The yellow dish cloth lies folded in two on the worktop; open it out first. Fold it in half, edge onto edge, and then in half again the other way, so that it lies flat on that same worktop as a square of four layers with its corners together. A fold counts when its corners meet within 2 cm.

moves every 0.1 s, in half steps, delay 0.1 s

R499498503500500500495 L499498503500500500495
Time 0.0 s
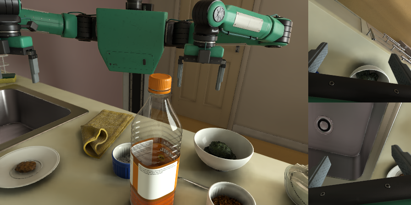C522 R397556409500600500599500490110e334512477 L536555414500600500599500490110e613513467

R510500501 L494500506498500501500
R526504501497502499489 L484502512496502500486
R553508499493504500500 L467508522493504500500
R580512497490506499488 L447512532488506500487
R600516496490506499500 L434514537486508499500
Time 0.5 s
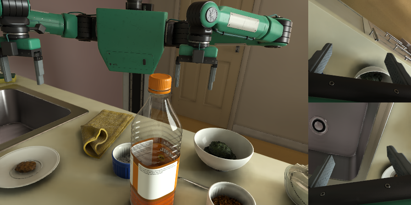C522 R404557408500600497599500487085e336512474 L531556417500600496599500488084e612513466

R606518495490508499487e554496449 L431516541484508500488
R609520495488508500500 L428516543484508500500e468494466
R610518497487506498488 L428516543484508500488e464488463
R609518495487506498500 L428514543484508500500
R606518495487508498488 L428516543485508502488
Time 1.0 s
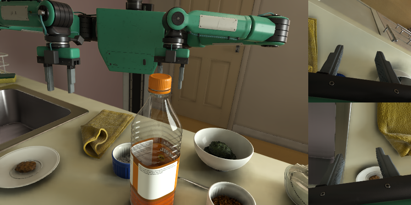C522 R433563407500599487598498481057e351511461 L513561428499598481598497481058e605512458

R609518495487508498500 L427516541485508502500
R607518496489508497489 L429516540484508500489
R605520496489506497500e583504460 L430516542484508500500
R600522496488506500496e590502463 L431518541485508502495
R582530497490506499500e576510471 L443528534488506500500
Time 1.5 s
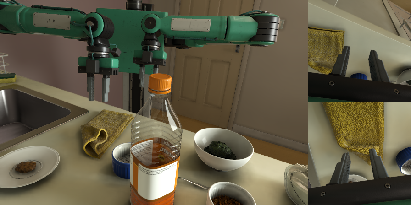C522 R461568404500597477597494475030e372513449 L494566438497594467597494475030e589510445

R560542499493504500500 L461540524491504501500
R531544500496502498500 L478542513
R510536501 L491536508
R499520503 L498522504
R498508504
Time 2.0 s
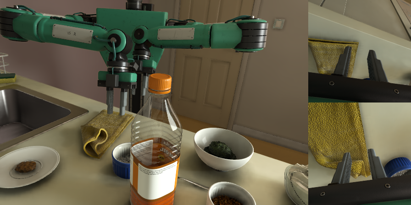C522 R473578404499596473596493472030e384517444 L487576442496593462596493473030e577514438

hold
hold
hold
hold
R498496501
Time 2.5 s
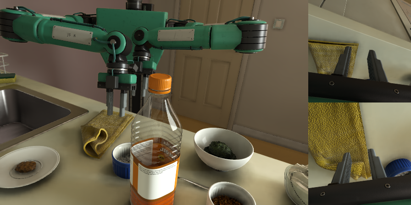C522 R472579404500596473596493473030e384518444 L487576442496593462596493472030e577515438

R498494504
R498496504 L498496504
hold
hold
R498500501
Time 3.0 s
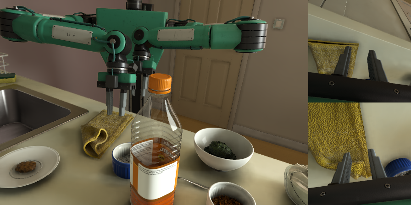C522 R472579404500596473596493473030e383518444 L487576442496593462596493472030e577515438

R494512490
R487528478 L498500501
R477544462498498501500 L497500499
R468552451 L497502495
R454538443500498500500e486520504 L492508484
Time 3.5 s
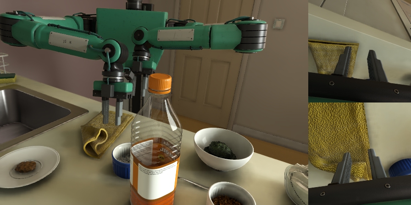C522 R469586398499596473596493473030e383521444 L486576442496593462596493472030e577515438

R441518440 L486514473500498500500e491506496
R431500439 L483516468
R430494442 L483516464499498498500
R430494442 L484518465
R438486444 L484514470
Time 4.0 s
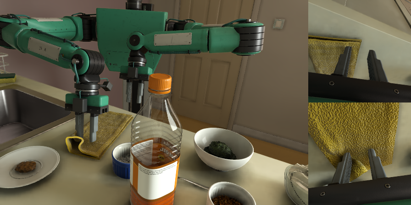C522 R453589382500596474596493474030e376524446 L483580434497593462596492474030e575517437

R470468457 L489512478
R510452478 L495508487
R555462498 L497504490
R582486512e563492481 L496504489
R587508518 L495506487
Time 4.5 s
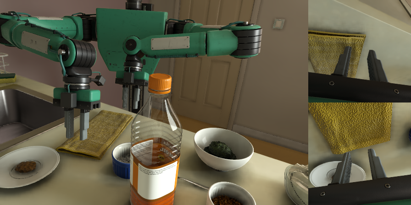C522 R454582374500596473596493474030e378522446 L481583428497593462596492474030e573519436

R575514516 L495506487
R544510511 L493500492
L496500500
R498498504
hold
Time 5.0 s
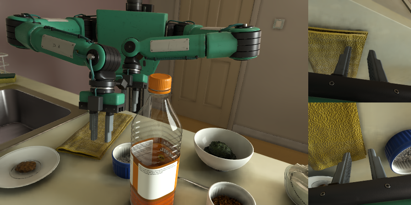C522 R467585377499596473596493474030e390523443 L480584426497593462596492474030e572520435

hold
hold
hold
hold
R499498503 L499498503
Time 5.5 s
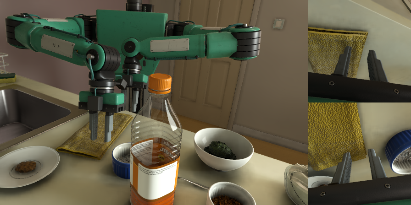C522 R467585377500596473596493474030e389523443 L480584426497593462596492474030e572520435

hold
hold
R500504496 L499506498
R497512488500498500500 L498514492499498503500
R497524483 L497522488
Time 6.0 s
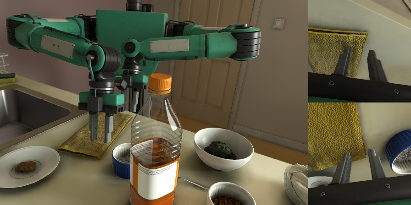C522 R467585376500596473596493474030e390523443 L480585425497592462596493474030e572521435

R496530481500498500500e514514496 L496528486500498500500
R497524488 L495524491500498500500
R498514497 L497514499
R498508504 L499508503
hold
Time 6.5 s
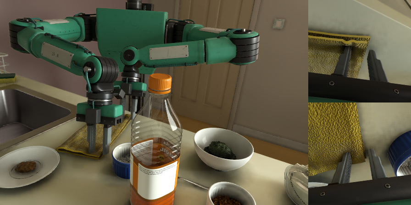C522 R466592372500596473597493475030e392526442 L479591423496592462597494475030e572524435

hold
hold
hold
R497500502500500500490 L498498504500500500490
R495500503500500500480 L495496503500500500480
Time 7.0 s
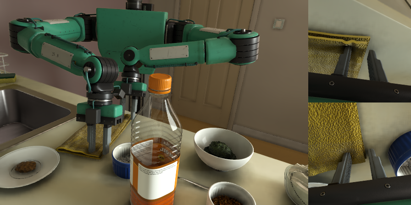C522 R466592372500596473597493475030e392526442 L479591423496592462597494475030e572524435

R493498504 L493496504
R493498504499500498495 L493496504499500498470
R490498503500500500495 L493498504
R493498504500500500500 L492498502
R497498502
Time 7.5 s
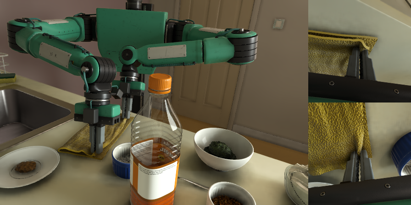C522 R464592373500596474597493475004e390526442 L478591423497592462597493476003e570524434

hold
hold
hold
R499482503 L499482503
R499462503 L501462502
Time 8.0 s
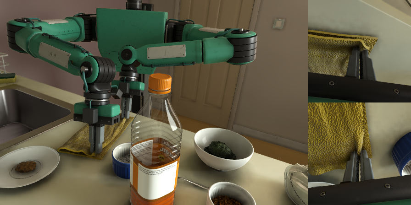C522 R464591373500596473597493475004e390526442 L477590423497592462597493476003e570524434

R500432504500502500500 L505434501500502500500
R505408504500506500500 L513410499501506502500
R508396502499510503500e522446498 L525398495501510502500
R513396502500512504500e532442499 L533398492501512502500
R514396501500514504500e538442501 L538398489501514502500
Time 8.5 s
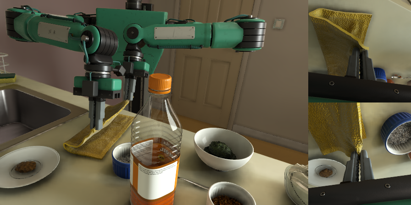C522 R465571373498596473595494470004e391517443 L481570422493592463595495470003e576514437

R513396502502516503500 L539398488502516503500
R513394502502516503500 L538396489502516503500
R513396502502516503500 L536398490502516503500
R512398500500516504500 L538398489501516502500e539470535
R515404498500514504500 L539404488501514502500e537472534
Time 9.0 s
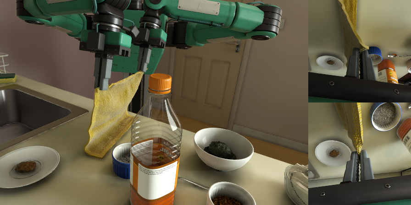C522 R469544372491597476590498457004e401502444 L492543419485593466590499457003e590504447

R526420493501512502500 L545420482501512502500
R534446487501510502500 L548448478501510502500
R524494490 L530494484
R504538500 L505536497
R467568515e447530490 L470566516
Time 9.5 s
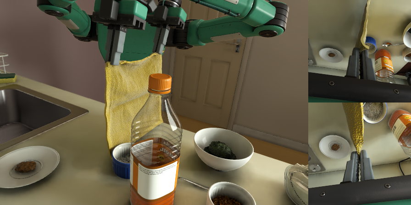C522 R477532370487597478587501450004e417495445 L502531415481593468587500450003e599501455

R442574528e414528493 L444576531
R430576539e403530498 L431576541
R431574544 L431574544
R432576546 L432574546
R431574544 L431574544
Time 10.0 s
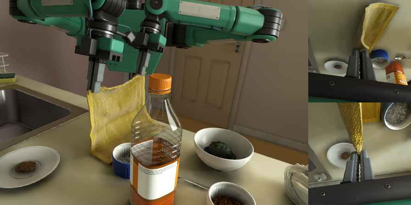C522 R461552378487596477587500450004e395502444 L487551423482593468587500450003e591507447

R430574542 L428574543e427524455
R427572541e422532518 L428574543e426526458
R428574543e425532522 L428572543e423532460
R430572542e428534524 L431572544e417540463
R433572540 L434570542e418540468
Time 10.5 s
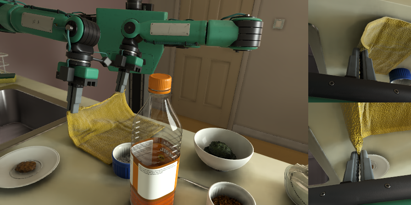C522 R443572389487596477587500450004e373511449 L469571433482593468587500450003e572513436

R437568538 L438568540
R444560536 L444560536
R453550531 L453550531
R468534521 L468534521
R480522514 L482522513
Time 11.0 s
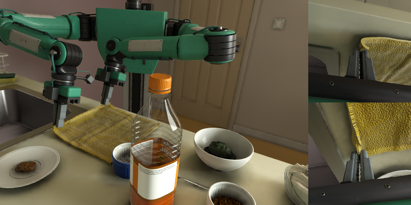C522 R428588397487597477587500450004e357520456 L454587442482593468587500450003e552523429

L492510507
R499502503
hold
hold
hold
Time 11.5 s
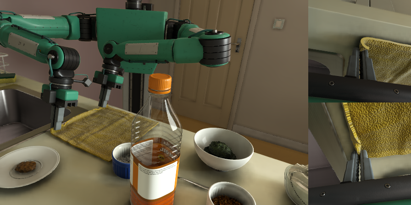C522 R426590398487597478587500450004e355521458 L452590443482593468587500450003e548526429

hold
R504496502
hold
hold
hold
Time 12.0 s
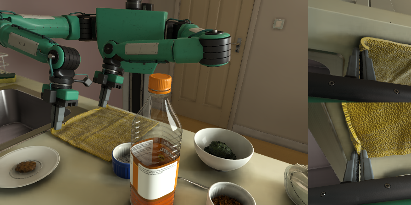C522 R426590398487597478587500450004e355521457 L452590443482593468587500450003e548526429

R501498502500500500507 L501496502500500500510
R499496503500500500525 L499494503500500500527
R496488505 L496490505
R489480509 L491482508
R483468515 L483468510
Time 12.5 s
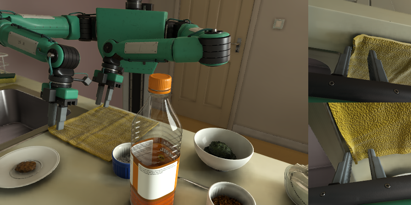C522 R426589399487597478587500450029e354521458 L451588443482593468587500450030e547525428

R478460518 L479458512
R485470514 L485468509
hold
R501498502
R503498501e505494497
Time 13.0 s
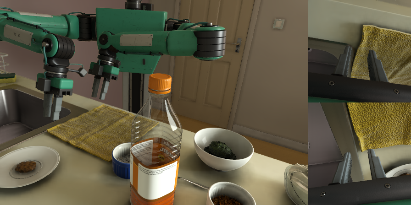C522 R422583401487597477587500450029e350518461 L448582445482593468587500450030e543521428

hold
L502498503
L502498503498500501500
hold
R503506501 L503506501
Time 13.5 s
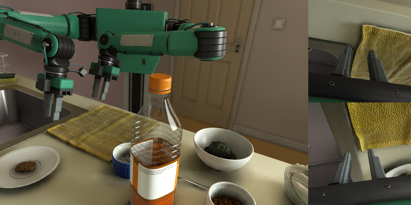C522 R422583401487597478587500450029e350517461 L448582445481593467587500450030e543521428

R507516500 L504518500
R509530499 L506532499
R511542498 L508542498
R509542499 L507540500
R505528501498502501500 L504528502
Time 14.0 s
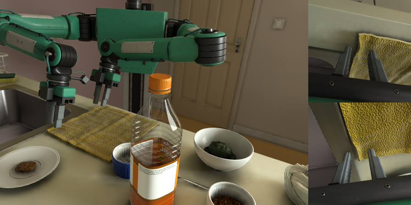C522 R424590401487597478587500450029e352520460 L449590444481593467587500450030e544525428

R505512501498502501493 L504514502498500501493
R509504499 L508504498
R511504496500500500490 L511502496501500502485
R513504495 L511502496
R510502497502500499494 L510502497500500500494
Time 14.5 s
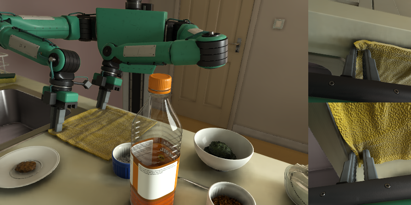C522 R425593400486596477586500449013e354523458 L450592444480592467587500450011e546527428

R504504500502500499494 L506502499500500500494
R503504501 L504502500
hold
hold
hold
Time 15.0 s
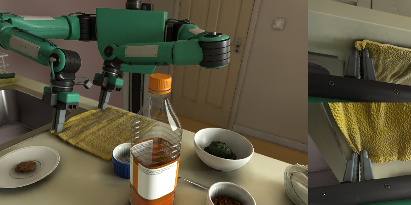C522 R426593400487597478586500449004e355523457 L451592443480592467587501450004e548527429

R504488500 L506488499
R511470496500498500500e507484496 L511470496501500497500
R525446487e521472488 L526446489
R541428483e537464480 L541430483502500499500
R556426473e555464472 L558428472502500499500
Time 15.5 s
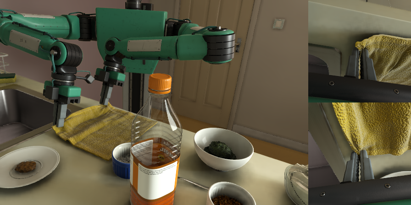C522 R430585397487597478587500450004e356520456 L455584441481593467587500450004e551523429

R570438465 L571438467
R579454460 L579456460
R584476457 L581476456
R585496456 L584496454
R584514457e593512468 L584514457e592508545
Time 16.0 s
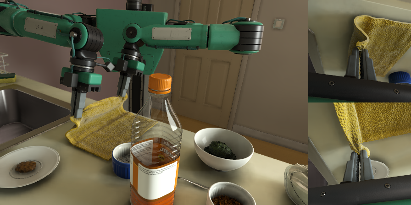C522 R449574387487597478586500450004e374514448 L474573430481593468586500450004e574516436

R575534462e587520474 L575534462e579520542
R564544466 L564546466e561530536
R546542475 L547544477
R529530483 L530528484
R512512493 L513512495
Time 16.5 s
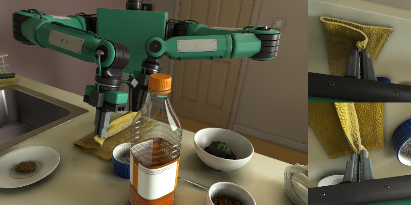C522 R466583378487597478587501450004e396519442 L492582421481593468586500450004e593521446

R501504502
hold
hold
hold
hold
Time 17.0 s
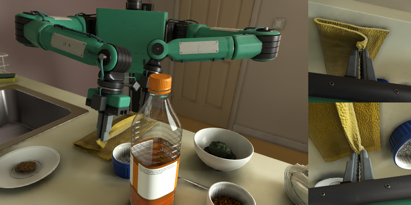C522 R467584377487597478587500450004e398520441 L493583421482593468587500450004e595522448

R497496502 L497498502
R495496503
R495498503
hold
hold
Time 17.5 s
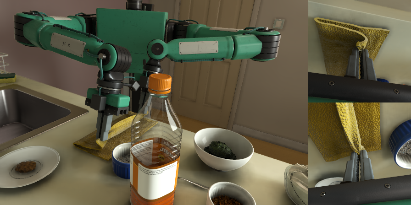C522 R467584377487597478587500450004e397520441 L493583421482593468587500450004e594522447

hold
R504508500500500500508 L504508500500500500508
R510518497500500500525 L510520497500500500525
R513526495 L515528493
R515526493 L515530493498500501500
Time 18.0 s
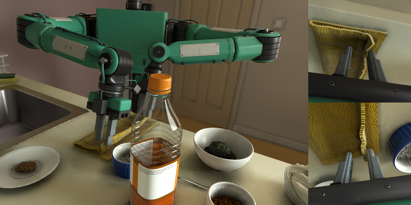C522 R468587376487597478587500450029e399522441 L494586420482593468586500450029e595524448

R510518497 L510520497
L503506501
hold
R498494504499500498503 L497494502500500500504
R499484503 L499484503
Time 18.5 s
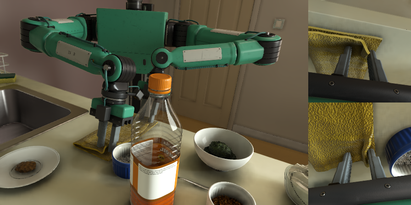C522 R470590375487597478587500450031e402524441 L496590419481593467587500450029e597526450

R499470503500498500503 L501470502500500500504
R497448502500494500500e500474500 L505444501
R495434503503486501500e495464503 L514424501501500497500
R489452502507464500500e486478504 L538426501504500495500
R486482504512442500500e479498503 L559442502509502495500
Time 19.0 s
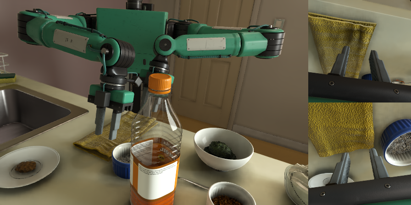C522 R470579375489597478590501457035e400519441 L499577419482593468586500450036e599521451

R484500500513430499500 L573452498510500494500e550478549
R486504499513426499500 L578456498510500494503
R482508501514424501500 L580456497510500494500
R481510504514424501500 L579458499510500494500
R483508503513424499500 L579456499510500494500
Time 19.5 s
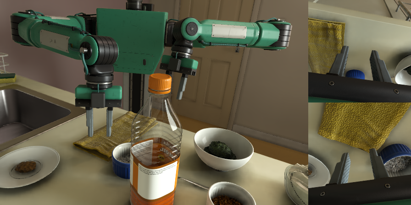C522 R466580375501599487598502521035e394520442 L519565418486596477586500449039e611515464

R484508500513424499500 L578456498510500494500
R485508502514424501500 L578454498509500492500
R485506502514426501500e521508497 L576458499509500492500e521490534
R486504504512440500500 L563464500508500493500
R488502503507456500500 L545474501507498496500
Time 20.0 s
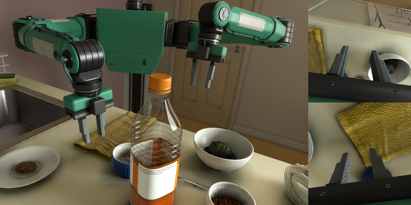C522 R462582375505600503563495578035e395525442 L540554417491599486586500449039e620514476

R492502502503476501500 L522486501
R497500502
R499498503500498500500 L498496501
hold
hold
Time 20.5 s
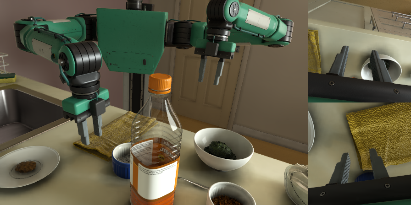C522 R461583375504600506550493586035e397525441 L544551417493599488587500450039e621514479

R499510505
R498526508500496500500
R497540511500494500500
R498544513500494500500
R499534510
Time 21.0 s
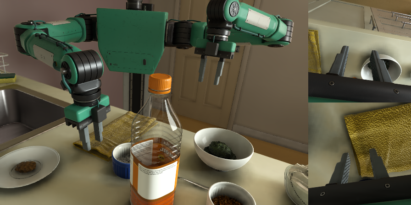C522 R461589376504600506548493588035e396528441 L544551417493599488587500450039e621513479

R500520507498498501492
R503508510
R505504516500500500490
R506502517500500500490e502496499
R505502516500500500490
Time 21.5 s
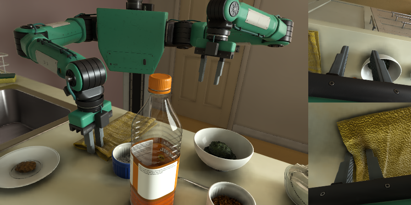C522 R463593379503600506546493588018e395531442 L545551417493599488587500450039e621513479

R503504512500500500491
R501504509500500500493
hold
hold
hold
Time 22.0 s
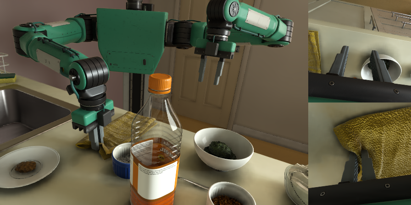C522 R463593380503600506546494588008e395530442 L544551417493599488587500450039e621514479

R502488508
R507470515498500501500
R513444530492502502500
R521424543487502505500
R531422559484500508500
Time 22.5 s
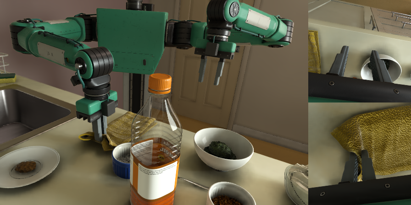C522 R466585384502600502547497588008e393527442 L545551416493599488587500450039e621514479

R538434571481500511500e504444502
R543456579478500513500
R549476585478500513500
R549500585477502512500
R544518581477502512500
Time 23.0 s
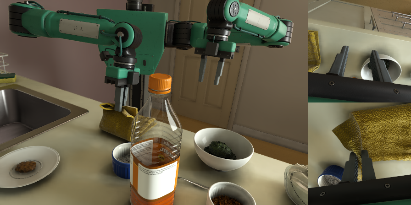C522 R477573404491598483546520587008e393514443 L545551417493599488587500450039e621514479

R534522564483500510500
R523520542490500506500
R510510520495500503500
R501504509
hold
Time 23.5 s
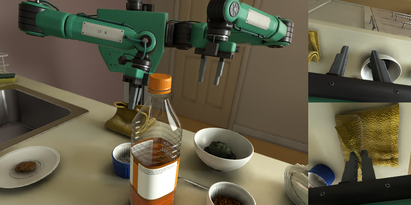C522 R484578415484594471545533583008e401512442 L545551417493599488587500450039e621514479

L498498504
hold
hold
R505508516497500502500e511498498
R510520529492500502500e524500497
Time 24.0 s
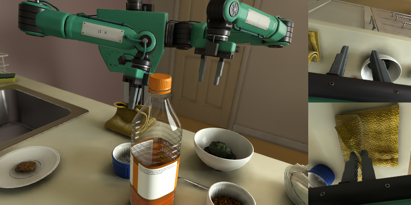C522 R484578415484594471545533583008e401512442 L544551417493599488587500450039e621514479

R517536541489500504500
R520544544490500506500
R514538536491500505500
R508528521
R502514511
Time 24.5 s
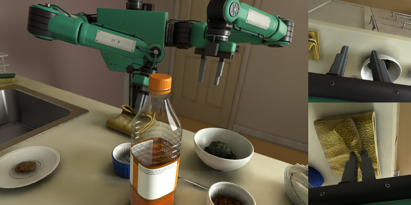C522 R489587424480591463543542580008e409514441 L545551417493599488587500450039e621513479

hold
hold
R498498501
R498498501498500501504
hold
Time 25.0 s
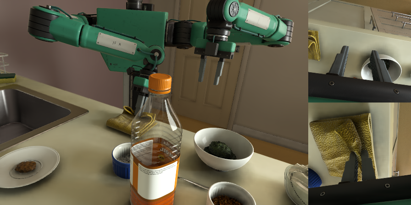C522 R489588425480591463543541580008e410515441 L544551417493599488587500450039e621513479

R499496503500500500522
R499492503500500500500
R500482504497500499508
R503460512
R507434519500500500503
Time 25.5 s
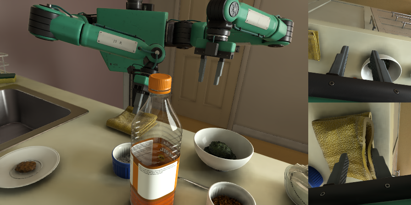C522 R489586425480590462543543579041e410514441 L544551417493599488587500450039e621513479

R510416524e507452508
R512410528500500500504e511446510
R513408530
R512410528
R509426523
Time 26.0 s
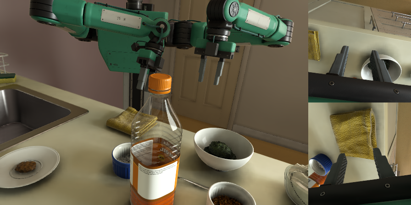C522 R492564432480591462543543580048e411503443 L544551417493599488587500450039e621514479

R506446517
R502472511
R500490504500500500503
hold
hold
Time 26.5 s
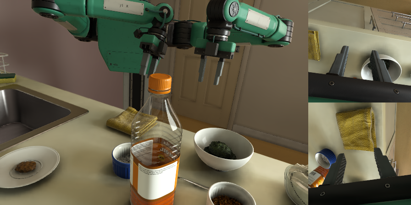C522 R494554434480591462543542580051e413497445 L544551417493599488587500450039e621514479

hold
hold
hold
hold
hold
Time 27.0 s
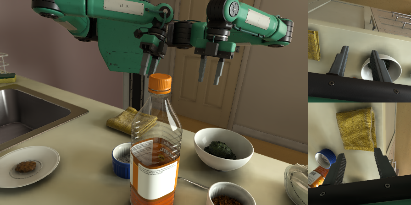C522 R494554434480591462543542580051e413497445 L544551417493599488587500450039e621514479

hold
hold
hold
hold
hold
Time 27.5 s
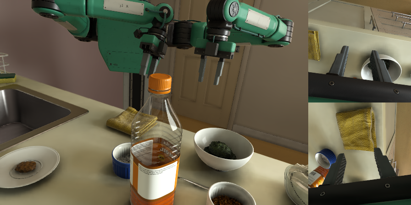C522 R494554434480591462543542580051e413497445 L544551417493599488587500450039e621514479

hold
hold
hold
hold
hold
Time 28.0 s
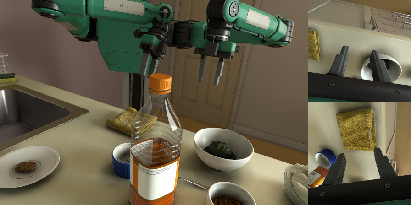C522 R494555434480591462543542580051e413497445 L544551417493599488587500450039e621514479

done
